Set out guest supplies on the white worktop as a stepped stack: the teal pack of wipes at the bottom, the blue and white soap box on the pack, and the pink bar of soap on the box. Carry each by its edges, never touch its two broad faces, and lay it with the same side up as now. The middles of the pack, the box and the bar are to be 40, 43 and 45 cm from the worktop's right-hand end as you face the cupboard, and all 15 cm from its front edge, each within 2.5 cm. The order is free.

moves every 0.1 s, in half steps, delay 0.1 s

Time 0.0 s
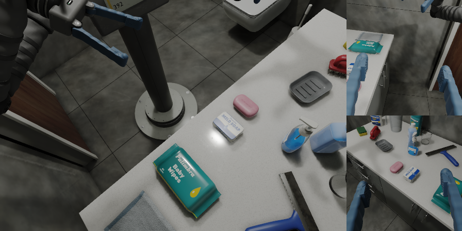C564 R465595341584550480488482402124e354614320 L533610397427522435435506576124e554666477

hold
R504514482504506503500
R513534453508514507500
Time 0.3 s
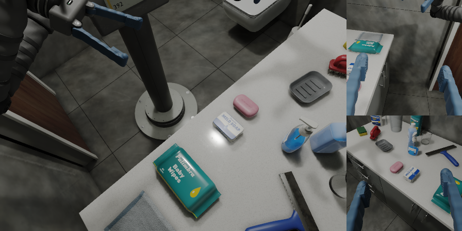C564 R465595341584550480488482402124e354614320 L533610397427522435435506576124e554666477

R522558424513524512500
R526576404516532514500
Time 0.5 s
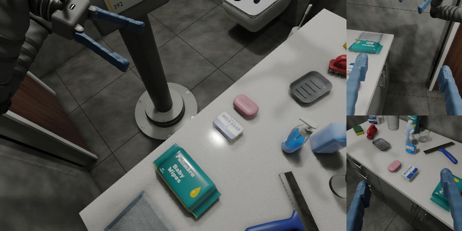C564 R466596338583551479485483402124e354614320 L533610397427522435435506576124e554666477

R529586396517536516500
R529592394517536516500
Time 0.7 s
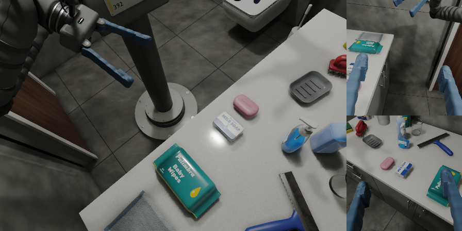C564 R469603329578557474476488404124e355615320 L533610397427522435435506576124e554666477

R528594394518536518500
R529598396518538518500
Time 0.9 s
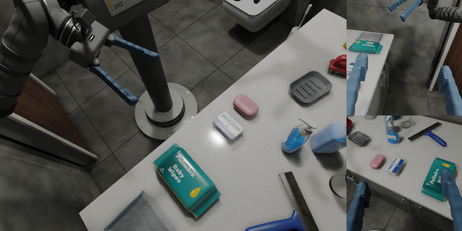C564 R471611321573562469467491406124e357617320 L533610397427522435435506576124e554666477

R528600399518538518500
R527602402518538518500
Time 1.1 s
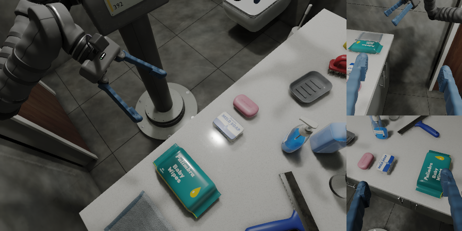C564 R473618312566567466458495409124e359618319 L533610397427522435435506576124e554665477

R525604403518538518500
R526604404518538518500e549506491
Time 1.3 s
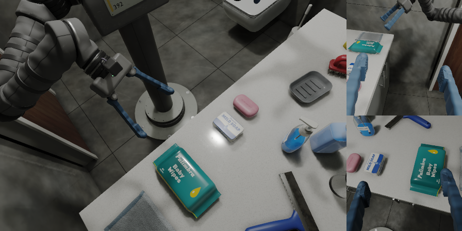C564 R475627304559572463450497414124e363619318 L533610397427522435435506576124e554665477

R525606407517538516500e548492489
R525608407517538516500e550482488
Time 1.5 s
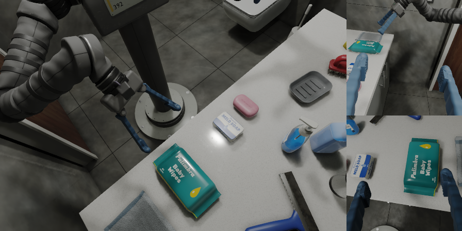C564 R477635297552577462441499419124e367620317 L533610397427522435435506576124e554665477

R523604412517536516500e552478487
R521600418514534515500e555482490
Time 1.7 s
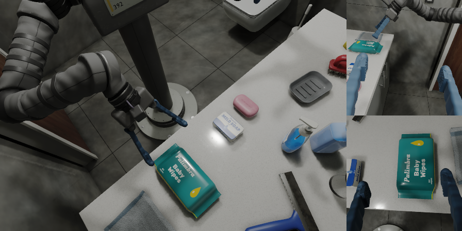C564 R479644289544581461433500426124e371619317 L533610397427522435435506576124e554665477

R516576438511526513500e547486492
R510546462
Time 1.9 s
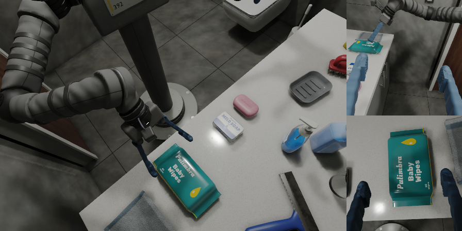C564 R481652283537584461427500432124e375618316 L533610397427522435435506576124e554665477

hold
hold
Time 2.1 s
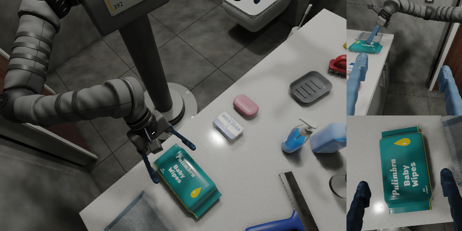C564 R481655280533586461424500435124e378617315 L533610396427522435435506576124e554665477

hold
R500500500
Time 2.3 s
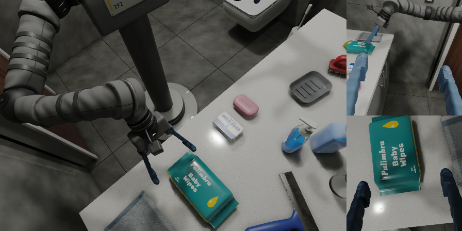C564 R482656280533586460424500436124e379617315 L533610397427522435435506576124e554665477

R505500497
R527508482e526494498
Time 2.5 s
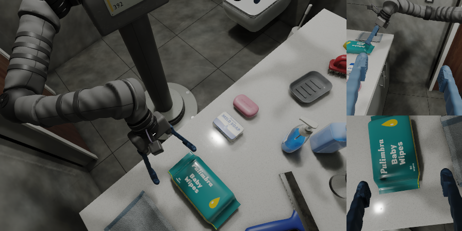C564 R482656280533586460424500436124e379617315 L533610397427522435435506576124e554666477

R553518467e550488497
R568536453502500499500e566498498
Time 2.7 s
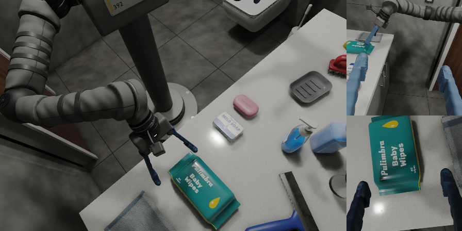C564 R484656278533586460424500435124e380617315 L533610397427522435435506576124e554666477

R568550448
R555560453
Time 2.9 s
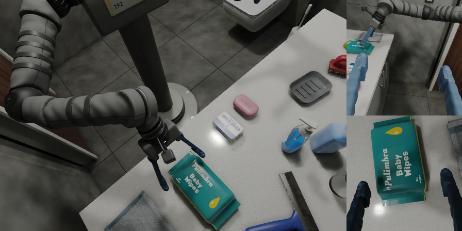C564 R489659274533586461424500436124e385616315 L533610397427522435435506576124e554666477

R540560460
R530554470
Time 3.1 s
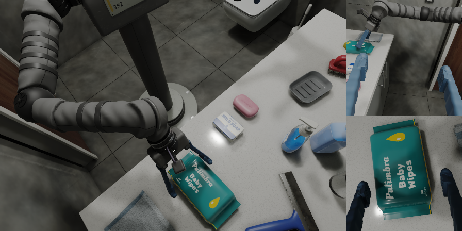C564 R494664270533586461424500436124e390617315 L533610397427522435435506576124e554665477

R521542474
R513528485
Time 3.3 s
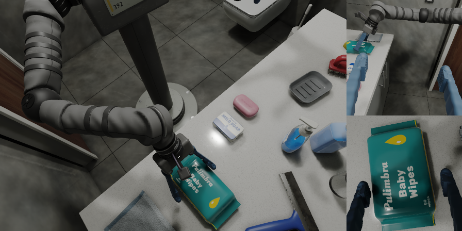C564 R496668268533586461424500436124e394619316 L533610396427522435435506576124e554665477

hold
hold
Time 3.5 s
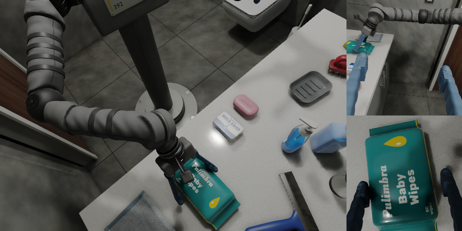C564 R497670267533586461424500435124e395621316 L533610397427522435435506576124e554665477

hold
hold
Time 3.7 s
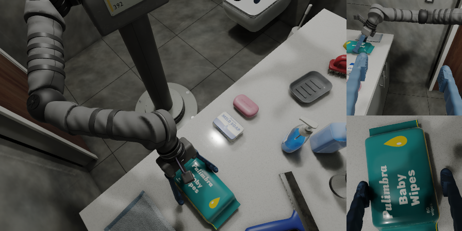C564 R497671267533586461424501435124e396621316 L533610397427522435435506576124e554665477

R519502488498498501500
R535504480
R538504481
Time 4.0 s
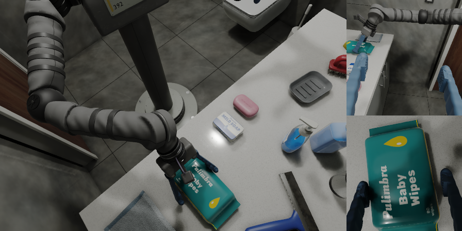C564 R497671266533586461424500435124e396621316 L533610397427522435435506576124e554666477

hold
hold
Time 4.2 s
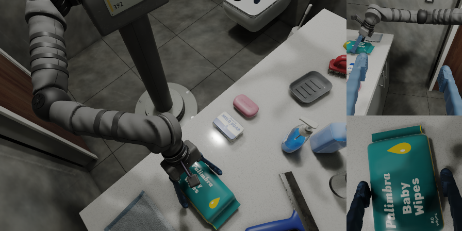C564 R501671264533586461424500435124e400621317 L533610396427522435435506576124e554666477

hold
hold
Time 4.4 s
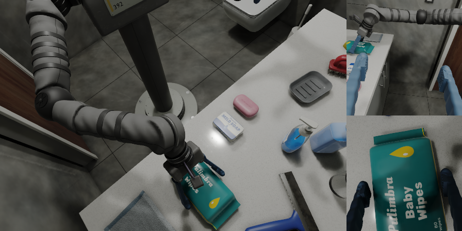C564 R502671264533586461424500435124e402621317 L533610397427522435435506576124e554666477

hold
R500500500500500500480
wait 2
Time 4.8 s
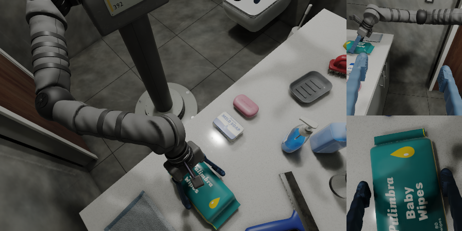C564 R502671264533586461424500435124e402621317 L533610397427522435435506576124e554666477

hold
hold
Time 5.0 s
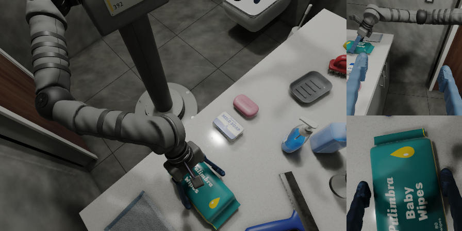C564 R502671264533586461424500435124e402621317 L533610397427522435435506576124e554666477

hold
hold
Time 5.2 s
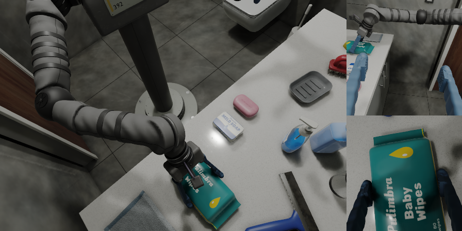C564 R502671264533586461424500435111e402621317 L533610397427522435435506576124e554666477

hold
R500492500500500500490
R500476500
R503456510
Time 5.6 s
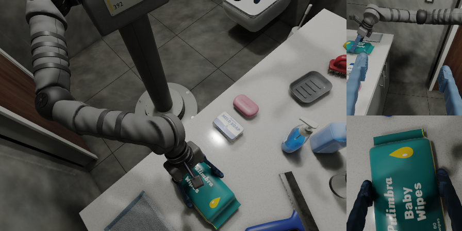C564 R502671264533586461424500435111e402621317 L533610397427522435435506576124e554666477

R506438526
R512440555e494454492
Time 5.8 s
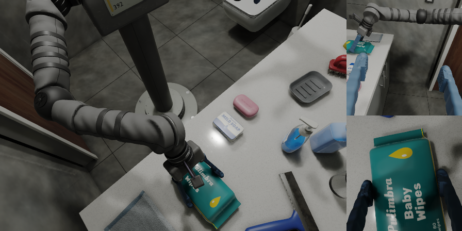C564 R502669264533586461424500435110e402620317 L533610396427522435435506576124e554666477

R517458588500502500500e496462493
R518490598e498474496
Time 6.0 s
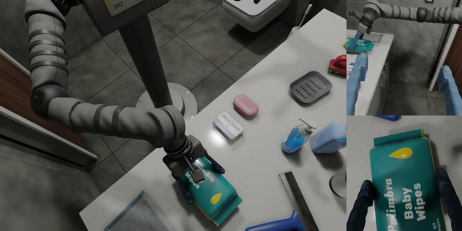C564 R503664267533586461424500435110e401617316 L533610396427522435435506576124e554666477

R515520589e501488497
R510530560502502499500e502494499
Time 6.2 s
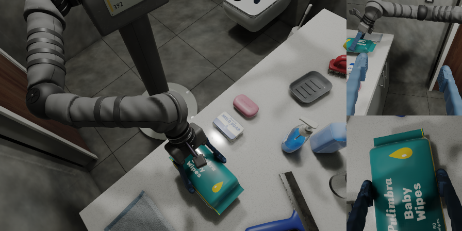C564 R505662275533586460424500435110e401614316 L533610397427522435435506576124e554666477

R505524533e500498500
Re500498500
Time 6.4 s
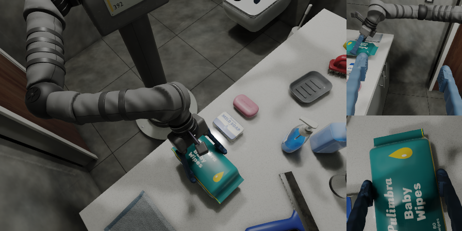C564 R506665281533586460423500436110e401613316 L533610396427522435435506576124e554666477

R500502504
hold
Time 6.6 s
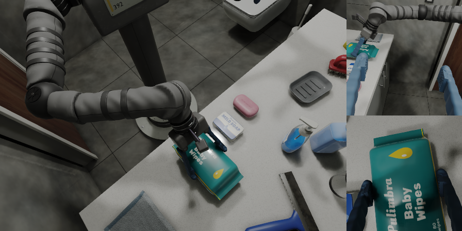C564 R506666283533586460423500436110e401613316 L533610396427522435435506576124e554666477

hold
R498510501
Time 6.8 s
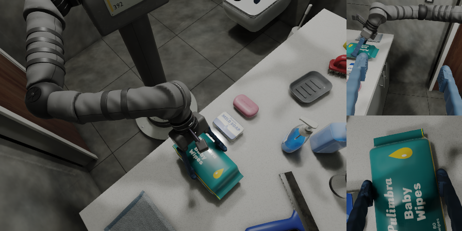C564 R506666283533586461423500436110e401613316 L533610397427522435435506576124e554666477

R498520501
R498528501
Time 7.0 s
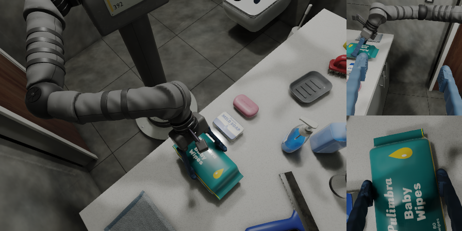C564 R506667283533586461423500436110e401614316 L533610397427522435435506576124e554666477

R499526498
R500516500
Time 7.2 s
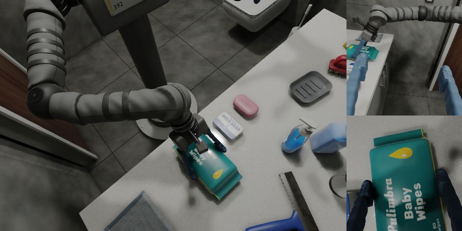C564 R506670283533586461423500436110e401615316 L533610396427522435435506576124e554666477

hold
hold
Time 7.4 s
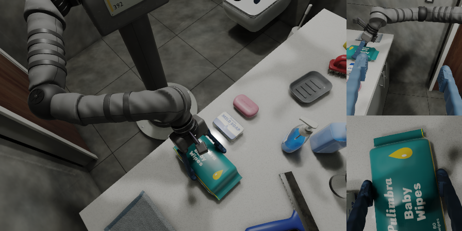C564 R506671283533586461423500436110e401616316 L533610397427522435435506576124e554666477

R500506500500500500514
hold
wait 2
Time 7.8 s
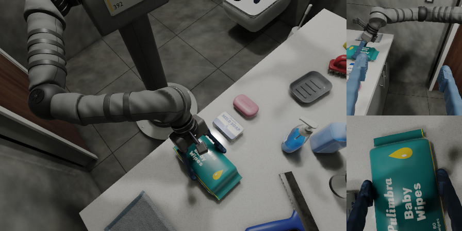C564 R506671283533586461423501436111e401616316 L533610397427522435435506576124e554666477

R500502500
hold
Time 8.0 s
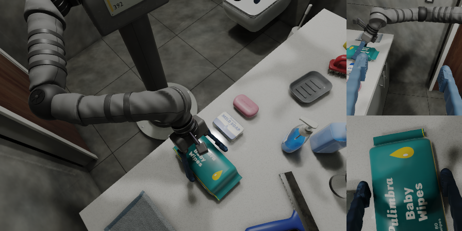C564 R506671283533586461423500436124e401616316 L533610397427522435435506576124e554666477

R497496504
R489480510
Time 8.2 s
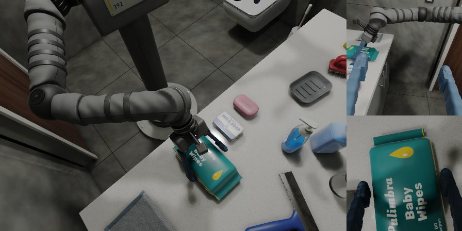C564 R506671283533586461423500436124e401616316 L533610397427522435435506576124e554666477

R481460521
R474434533497500499500
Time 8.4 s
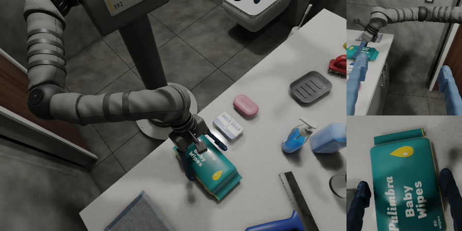C564 R505670284533586461423500436124e400616316 L533610397427522435435506576124e554666477

R471420546493500495500
R488426566486500489500e471454492
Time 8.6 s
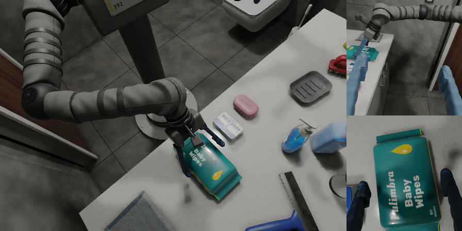C564 R503665286534585460423500436124e398613315 L533610397427522435435506576124e554666477

R508442583481500485500e491444496
R538470597477500480500e522436500
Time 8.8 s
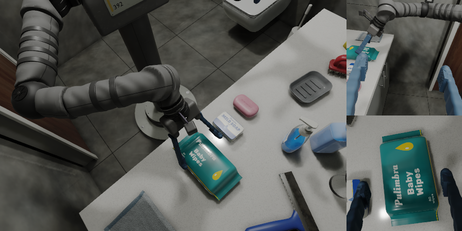C564 R502658291536582456423500436124e395610315 L533610397427522435435506576124e554666477

R555490602476500479500e553432507
R566504606474500479500e581430515
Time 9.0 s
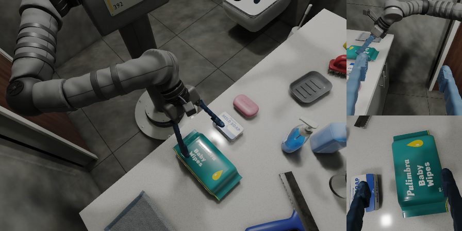C564 R505656299541577451423500436124e396605314 L533610397427522435435506576124e554666477

R571510606476500479500e610392532
R568510600476500479500e633356556
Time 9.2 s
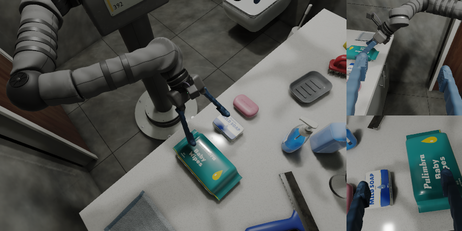C564 R510656308545571445423500436124e401600315 L533610396427522435435506576124e554666477

R558510585479500481500e640342580
R537508555485500487500e606382570
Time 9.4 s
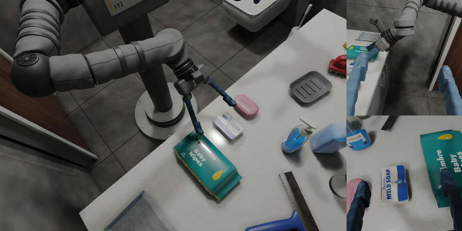C564 R516657316549564441423500436124e411590318 L533610396427522435435506576124e554665477

hold
R504502507
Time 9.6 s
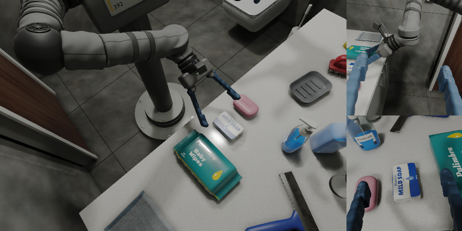C564 R519658320551560438423500436124e422578325 L533610397427522435435506576124e554665477

hold
hold
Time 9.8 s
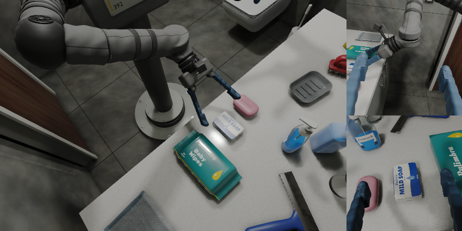C564 R520658321551558437423500436124e425575327 L533610396427522435435506576124e554665477

hold
R500500500500500500468
hold
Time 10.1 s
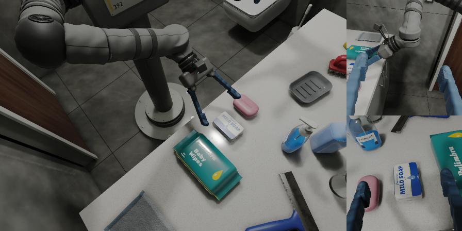C564 R520658321551559437423500436124e425575327 L533610397427522435435506576124e554665477

hold
hold
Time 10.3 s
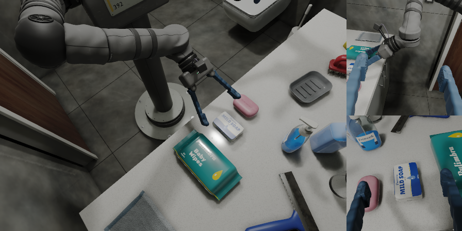C564 R520658321551558437423500436117e425575327 L533610397427522435435506576124e554666477

hold
hold
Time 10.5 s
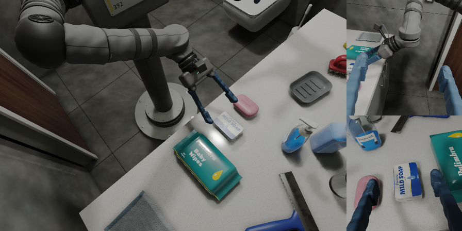C564 R520658321551558437423500436092e425575327 L533610397427522435435506576124e554666477

R505514493e508504503
R518538478e521514507
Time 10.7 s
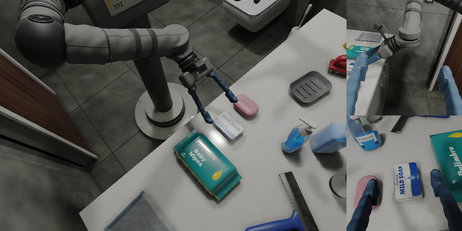C564 R520658321551558437423500436092e425575327 L533610397427522435435506576124e554666477

R528560466e534524510
R531570460500502500500e538530513
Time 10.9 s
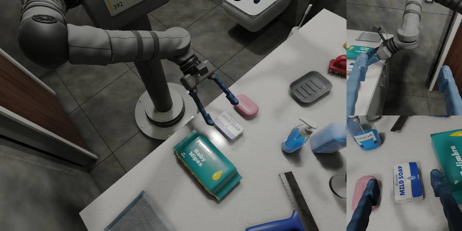C564 R521661319551559437423500436092e426576327 L533610397427522435435506576124e554666477

R530566465e535530512
R525556470e530526510
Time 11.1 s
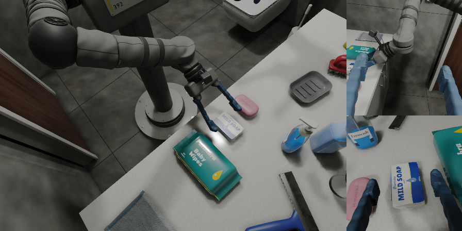C564 R524667316551559437422500437092e429578328 L533610397427522435435506576124e554666477

R518540478e520520508
Re511512504
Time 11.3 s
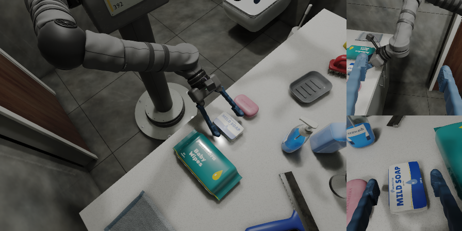C564 R526671313551559437422500437092e432580329 L533610397427522435435506576124e554665477

hold
R501502497
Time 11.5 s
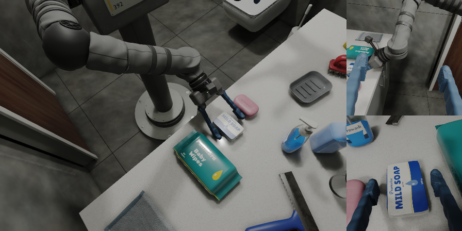C564 R527673313551559437422500437092e433582330 L533610397427522435435506576124e554665477

R502500499
hold
R500500500500500500466
R500500500
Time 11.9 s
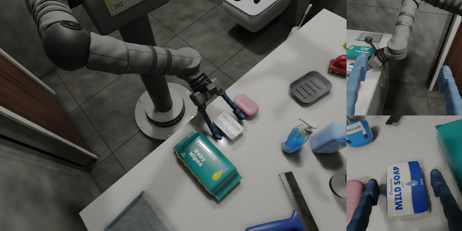C564 R527673312551559437422500437092e433582330 L533610397427522435435506576124e554665477

hold
hold
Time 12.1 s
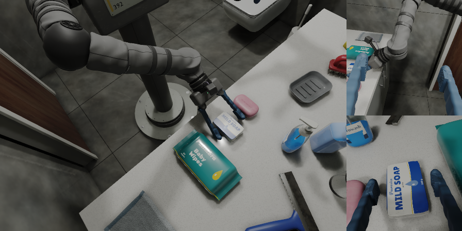C564 R527673312551559437422500437091e433582330 L533610397427522435435506576124e554666477

hold
hold
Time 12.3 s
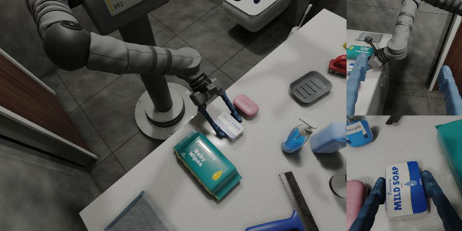C564 R527673312551559437422500437061e433582330 L533610397427522435435506576124e554666477

R500496500
R500476500500500500496
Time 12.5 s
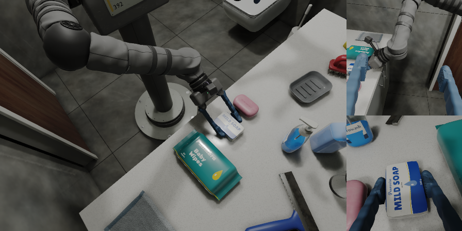C564 R527673312551558437422500437061e433582330 L533610397427522435435506576124e554666477

R500452500
R498422496e475444504
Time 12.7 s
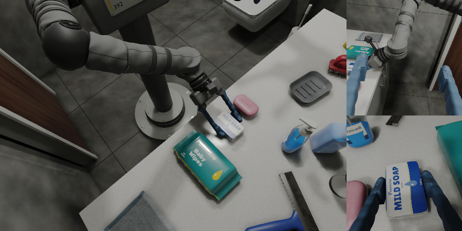C564 R527672312551558437422500437061e433582330 L533610396427522435435506576124e554666477

R492406488e465432502
R479404468e445432494
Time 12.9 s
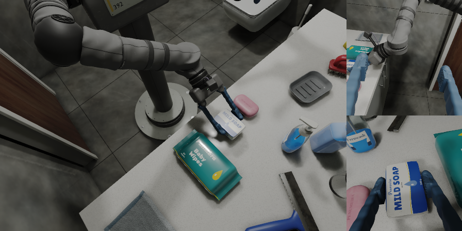C564 R527665312551558437422500437061e432578330 L533610397427522435435506576124e554666477

R462416443503498501500e426444481
R448442419e411466471
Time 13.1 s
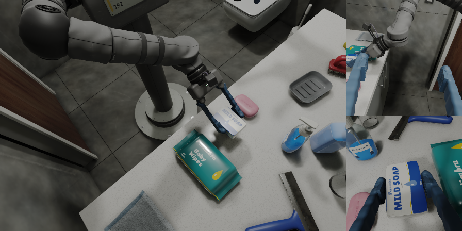C564 R525658310551559437422500437061e428572330 L533610397427522435435506576124e554666477

R438466403e406486464
R434488399e411502464
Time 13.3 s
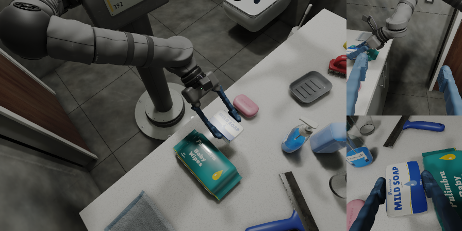C564 R521653303551559438423500436061e421569328 L533610397427522435435506576124e554666477

R435498401e417510468
R445512416497500499500e435518472
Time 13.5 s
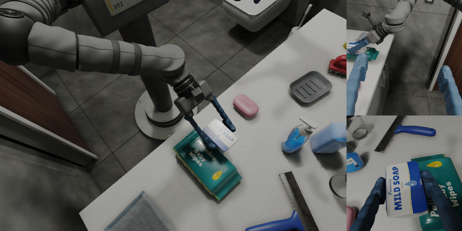C564 R515652295551560438423500436061e414568325 L533610397427522435435506576124e554666477

R459522436e453522479
R474522462
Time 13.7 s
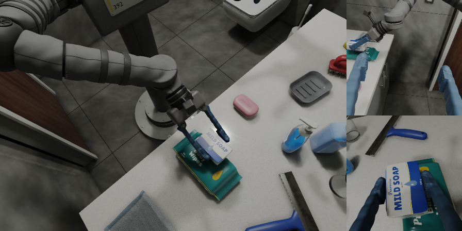C564 R511653288552559438423500436061e408569322 L533610397427522435435506576124e554666477

hold
hold
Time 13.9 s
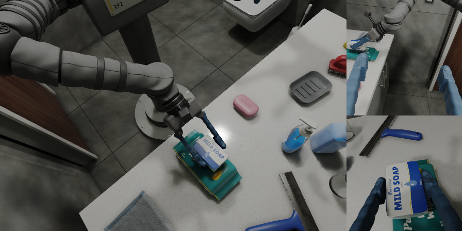C564 R509655285552559438423500436061e405571321 L533610396427522435435506576124e554666477

hold
hold
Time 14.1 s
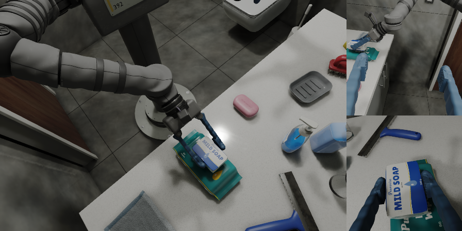C564 R508655285552559438423500436061e404572321 L533610397427522435435506576124e554666477

R500512500
R500524500
R500530500
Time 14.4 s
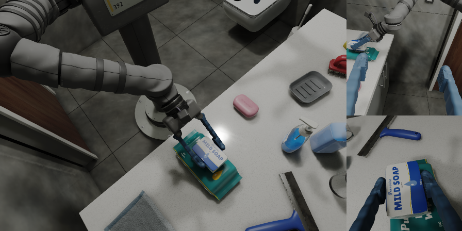C564 R508655285552559438423500436061e405572321 L533610397427522435435506576124e554666477

R500528500
hold
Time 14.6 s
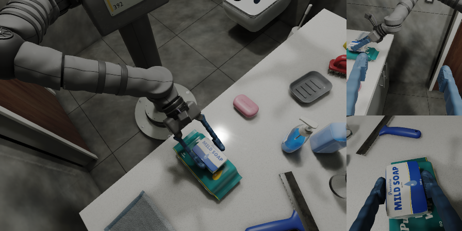C564 R508658284552559438423500436061e405574320 L533610396427522435435506576124e554666477

hold
R500502500
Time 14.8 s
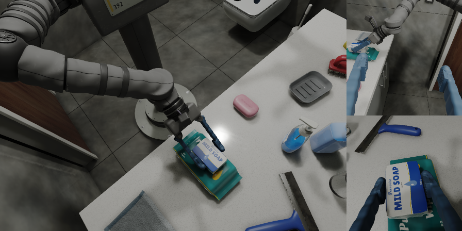C564 R508660285552559438423500436061e405576320 L533610397427522435435506576124e554666477

hold
hold
R500502500503500501531
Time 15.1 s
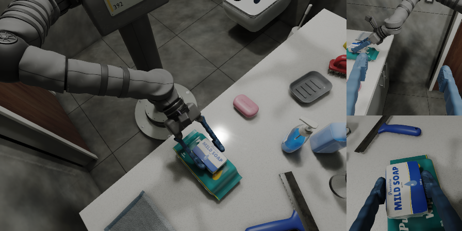C564 R508660285552558437423500436061e405576320 L533610397427522435435506576124e554666477

hold
hold
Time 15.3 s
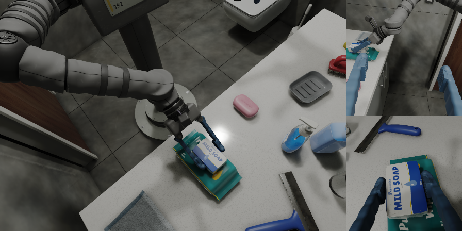C564 R508660285552559438423500436061e405576320 L533610397427522435435506576124e554666477

hold
R500502500
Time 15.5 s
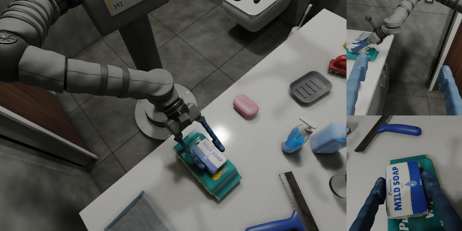C564 R508660285552559438423500436070e405576320 L533610397427522435435506576124e554666477

hold
hold
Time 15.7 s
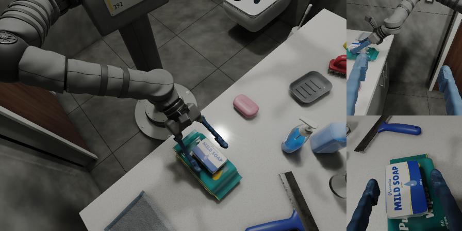C564 R508660285551559438423500436092e405576320 L533610397427522435435506576124e554666477

hold
R496488506
R486468516e486470507
R477442530e475448513
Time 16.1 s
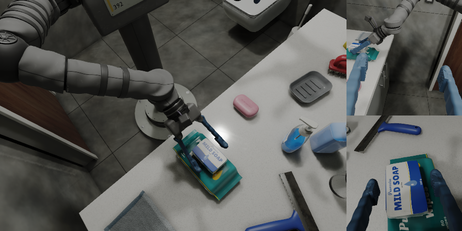C564 R508660285551559438423500436092e405576320 L533610397427522435435506576124e554666477

R468420543e465430520
R479418562e479428524
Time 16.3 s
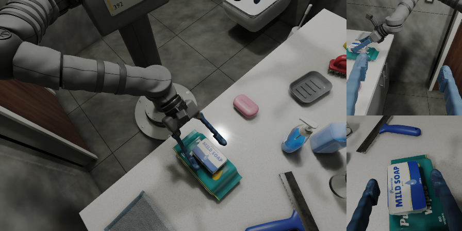C564 R507656287552559438423500436092e403572320 L533610397427522435435506576124e554666477

R505430582e511436530
R535454597e551452535
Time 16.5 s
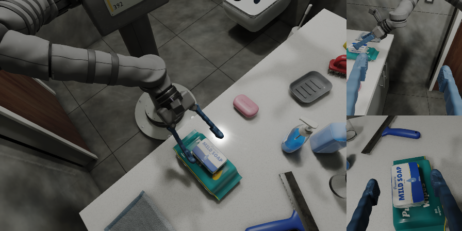C564 R504649291552559438423500436092e401566322 L533610397427522435435506576124e554666477

R559476605e584468538
R572494607498502501500e601482541
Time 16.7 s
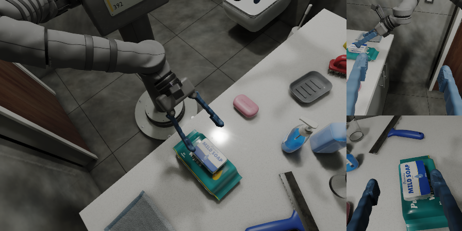C564 R505645296552559438423501436092e403562325 L533610397427522435435506576124e554666477

R577508609e612494545
R579520608500502500500e615506547
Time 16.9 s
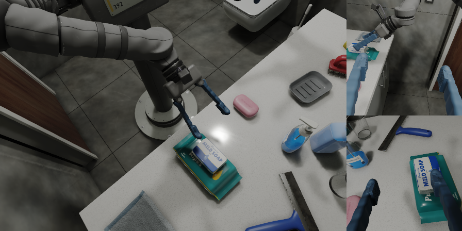C564 R512644306551559438423500436092e411560328 L533610397427522435435506576124e554665477

R580530606e614516550
R576540603e612526554
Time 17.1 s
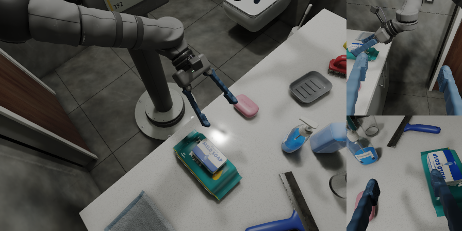C564 R518645315551559437422500437092e420560331 L533610397427522435435506576124e554665477

R575550601e611534556
R571556597
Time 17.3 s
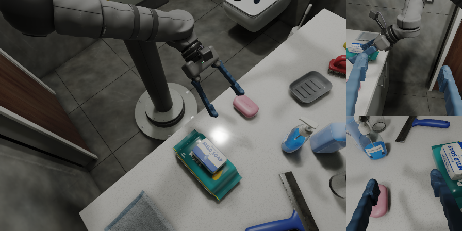C564 R524648323551559437422500437092e429561335 L533610397427522435435506576124e554665477

R567554589500500500500
R551544571
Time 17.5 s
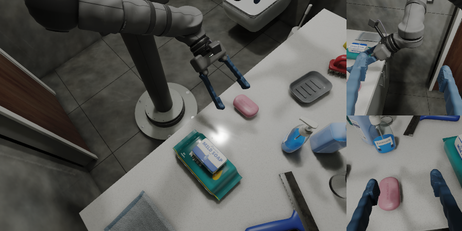C564 R530652331550559437422500437092e438564340 L533610397427522435435506576124e554665477

R531526545
R514512520
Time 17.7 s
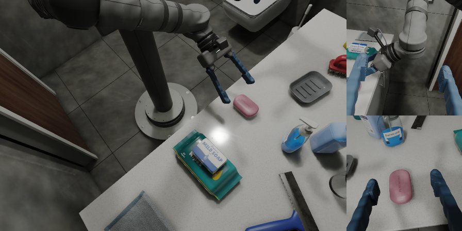C564 R535656338550559437422500438092e445568344 L533610397427522435435506576124e554665477

hold
hold
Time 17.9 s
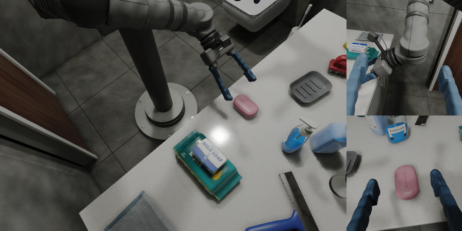C564 R537657340550559437422500438092e447569346 L533610397427522435435506576124e554665477

hold
R513526485
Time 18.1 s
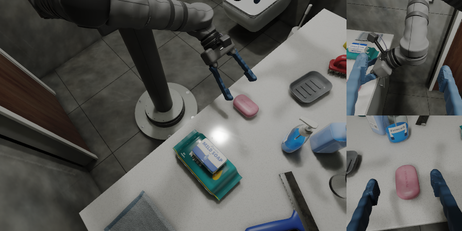C564 R537658340550559437422500438092e447569346 L533610397427522435435506576124e554665477

R523552470
R531572460
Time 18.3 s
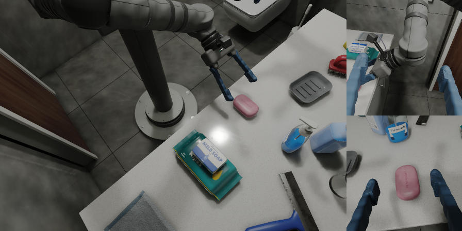C564 R538659339550559437422500438092e447570345 L533610397427522435435506576124e554666477

R531572460
R528562466499500498500
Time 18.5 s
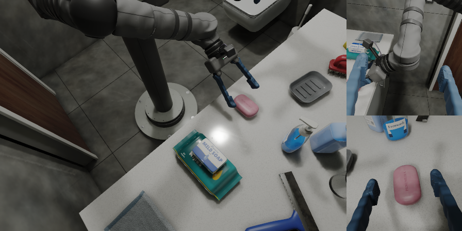C564 R541665336550559437422500438092e449575345 L533610397427522435435506576124e554666477

R522550473e513544500
R514530484
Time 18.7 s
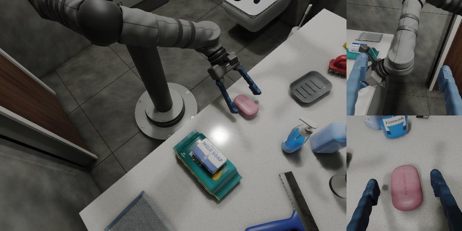C564 R543670333550559437422500438092e450581344 L533610397427522435435506576124e554666477

R507516492
hold
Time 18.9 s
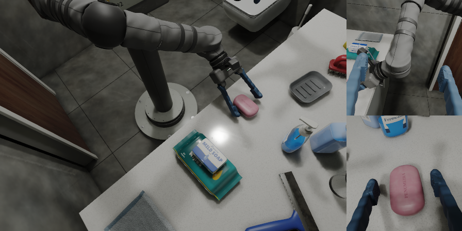C564 R544673332550559437422500438092e451583344 L533610397427522435435506576124e554666477

hold
hold
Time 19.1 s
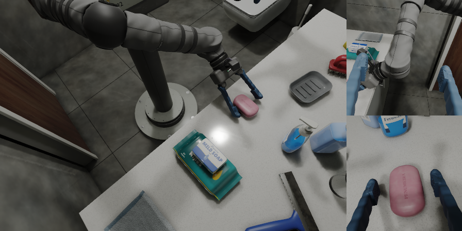C564 R544673331551559437422500438092e452584344 L533610397427522435435506576124e554666477

hold
R500500500500500500462
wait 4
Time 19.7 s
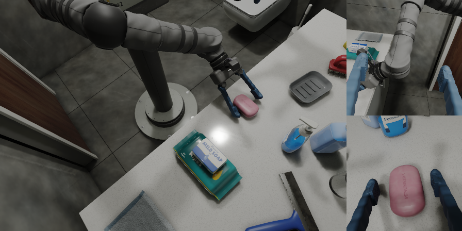C564 R544673331551559437422500438092e452584344 L533610397427522435435506576124e554666477

hold
hold
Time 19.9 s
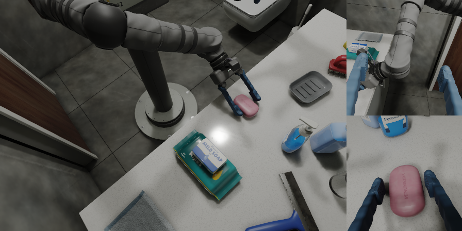C564 R544673331551559437422500438071e452584344 L533610397427522435435506576124e554666477

R500500500500500500494
hold
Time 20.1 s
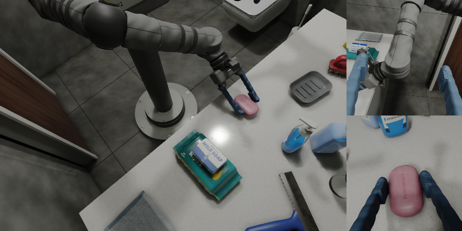C564 R544673331551559437422500438057e452584344 L533610397427522435435506576124e554666477

hold
R496486496
R487462488
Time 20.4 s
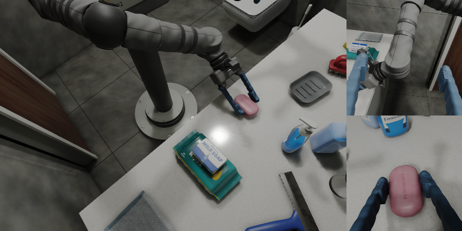C564 R544673331551559437422500438056e452584344 L533610397427522435435506576124e554666477

R476430479
R465400470
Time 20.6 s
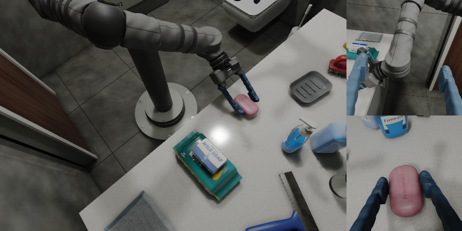C564 R544672331551559437422500438056e451583344 L533610397427522435435506576124e554666477

R456384462499500503500e432410476
R449378452e420406475
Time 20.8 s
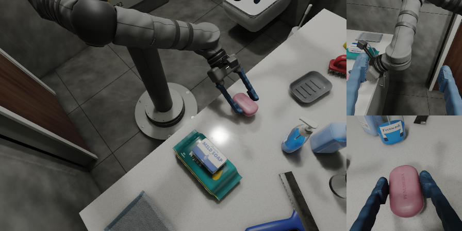C564 R541665329551559437422500438056e447577342 L533610397427522435435506576124e554666477

R442392433497498504500e411418471
R433416411497498504500
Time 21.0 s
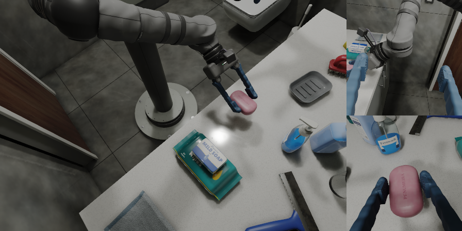C564 R537655325550559437422499438056e441570339 L533610397427522435435506576124e554666477

R426446392496498504500
R422472380
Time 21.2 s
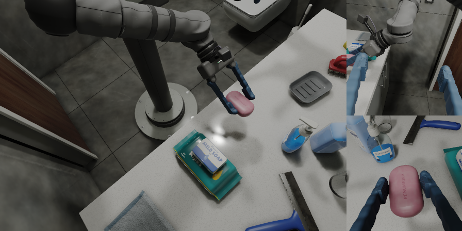C564 R532647319550559437422498437056e433564337 L533610397427521435435506576124e554666477

R422490376496500504500e404498452
R422498376496500504500e407504457
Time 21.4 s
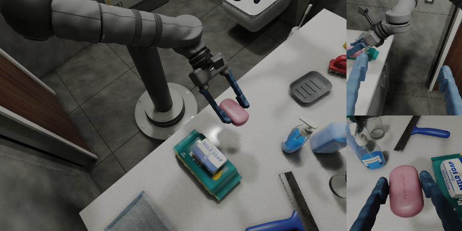C564 R526644310550559436423497437056e425562332 L533610397427521435435506576124e554666477

R430506387e419508464
R442518406e435518468
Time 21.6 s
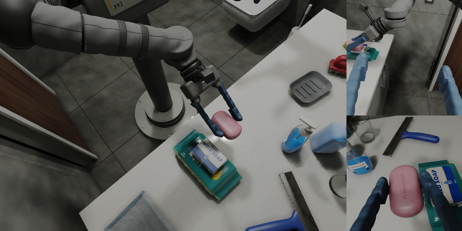C564 R521644302549559436423496437056e417563329 L533610397427522435435506576124e554666477

R459524436499500503500e457520477
R478520464e478514487
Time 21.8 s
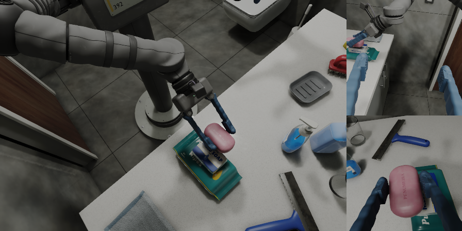C564 R515645291549559435423494437056e411564326 L533610397427522435435506576124e554666477

Re490506494
hold
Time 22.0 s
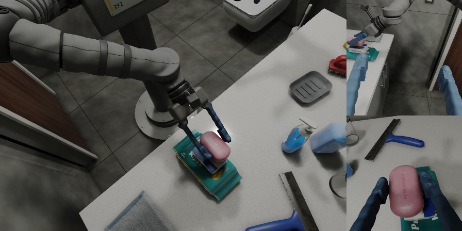C564 R512647287549559435423494436056e409565324 L533610396427522435435506576124e554666477

R499500498500500500500
hold
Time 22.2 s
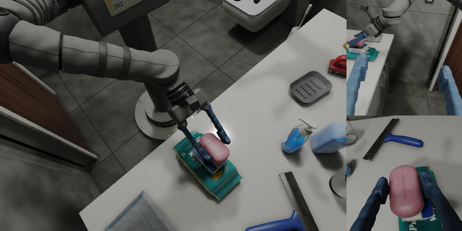C564 R512647287548559435423493436056e409566324 L533610397427522435435506576124e554666477

R500502500
R498512501
R498522501
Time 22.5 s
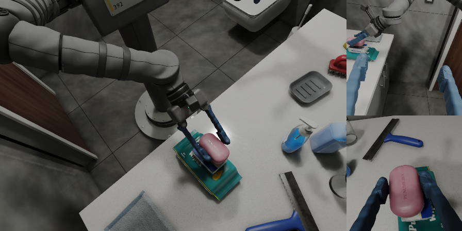C564 R512647287548559435423493436056e408566324 L533610397427522435435506576124e554666477

R498528501
R500526500
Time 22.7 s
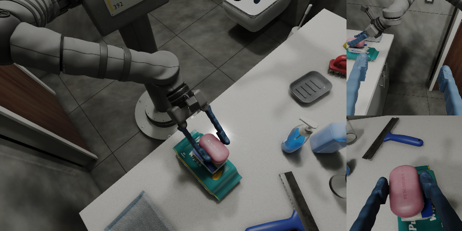C564 R511649287548559435423494436056e409567324 L533610397427522435435506576124e554665477

R501518502
hold
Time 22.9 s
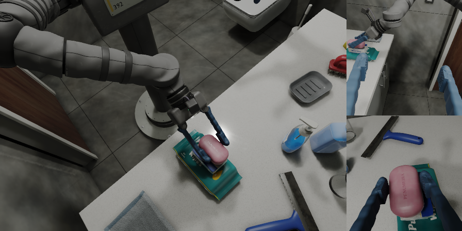C564 R511651287548559435423494436056e409568323 L533610397427522435435506576124e554665477

R500504500
hold
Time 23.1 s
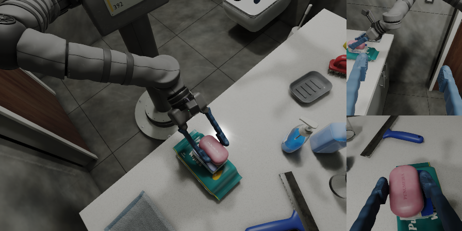C564 R512652287548559435423494436056e409569323 L533610397427522435435506576124e554665477

hold
R500502500500500500540
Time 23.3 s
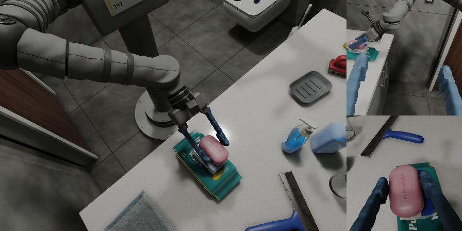C564 R512652287549559435423494436056e409569323 L533610397427522435435506576124e554665477

R500502500500500500540
R500502500500500500540
R500502500500500500540
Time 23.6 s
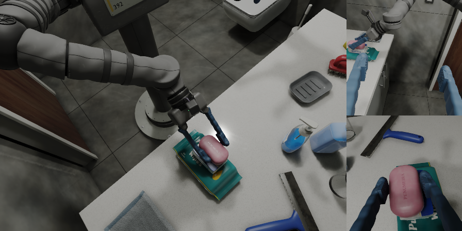C564 R512652287549559435423494436056e409569323 L533610397427522435435506576124e554666477

R500502500500500500540
R500500500500500500525
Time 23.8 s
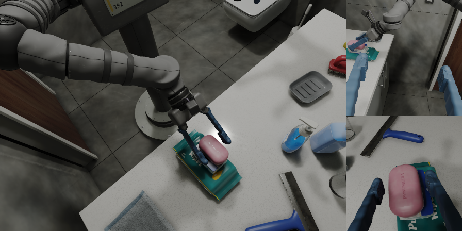C564 R511652287549559435423494436088e409569323 L533610397427522435435506576124e554666477

hold
hold
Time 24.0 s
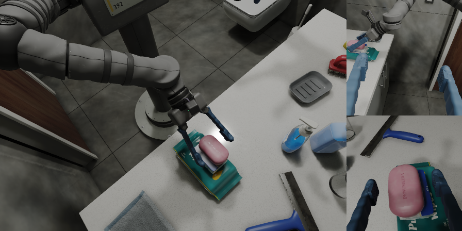C564 R511652287549559435423494436096e409569323 L533610397427522435435506576124e554666477

R498496501
R493482508e492480506
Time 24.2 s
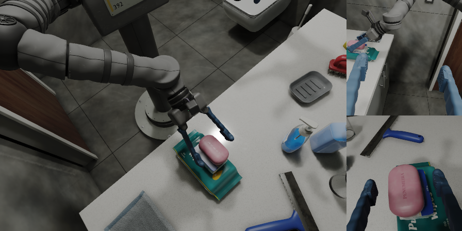C564 R511652287549559435423494436099e409569323 L533610397427522435435506576124e554666477

R485464519e483464511
R476442532e472448516
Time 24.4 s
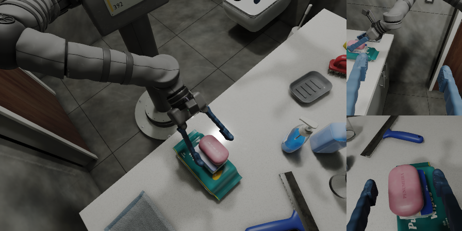C564 R511651288549559435423494436099e409569323 L533610396427522435435506576124e554666477

R468428543e463438521
R464416549e456432524
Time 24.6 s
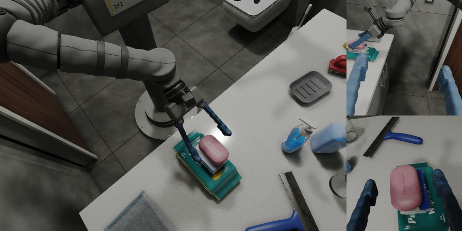C564 R509646290549559435423494436099e407565324 L533610397427522435435506576124e554666477

R461412551e452430529
R462414550e453434530
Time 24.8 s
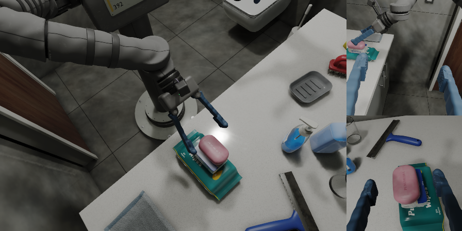C564 R506639294549559435423494436099e404560326 L533610397427522435435506576124e554666477

R466422544e456442529
R476446532e470460521
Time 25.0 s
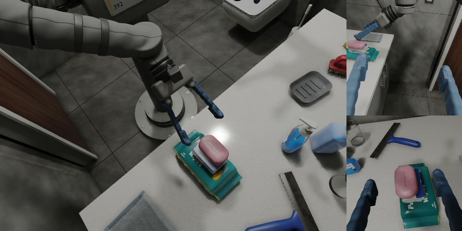C564 R503632298549559435423494436099e400554328 L533610397427522435435506576124e554666477

Re484478513
hold
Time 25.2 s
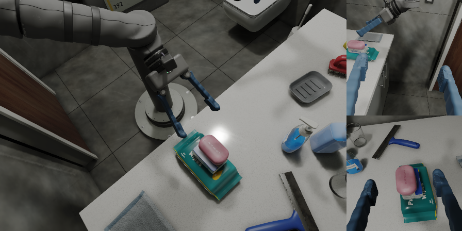C564 R501628301549559435423494436099e397550330 L533610397427522435435506576124e554666477

hold
hold
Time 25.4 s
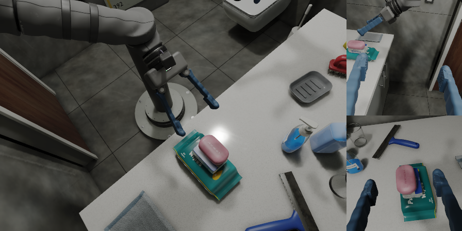C564 R501627301549559435423494436099e397549331 L533610397427522435435506576124e554666477

hold
hold
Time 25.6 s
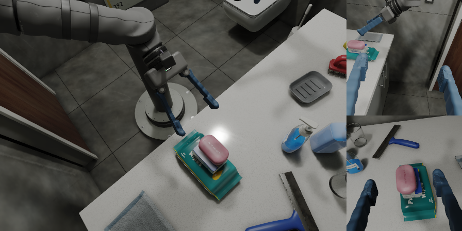C564 R501627301549559435423494436099e396549331 L533610397427522435435506576124e554666477

hold
hold
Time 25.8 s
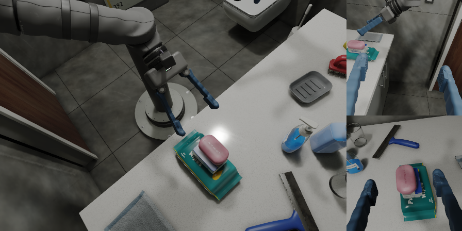C564 R501627301549559435423494436099e397549331 L533610397427522435435506576124e554666477

hold
hold
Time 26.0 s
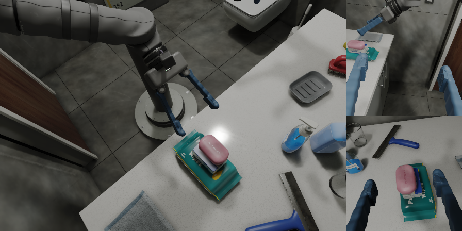C564 R501627301549559435423494436099e397549331 L533610397427522435435506576124e554666477

done
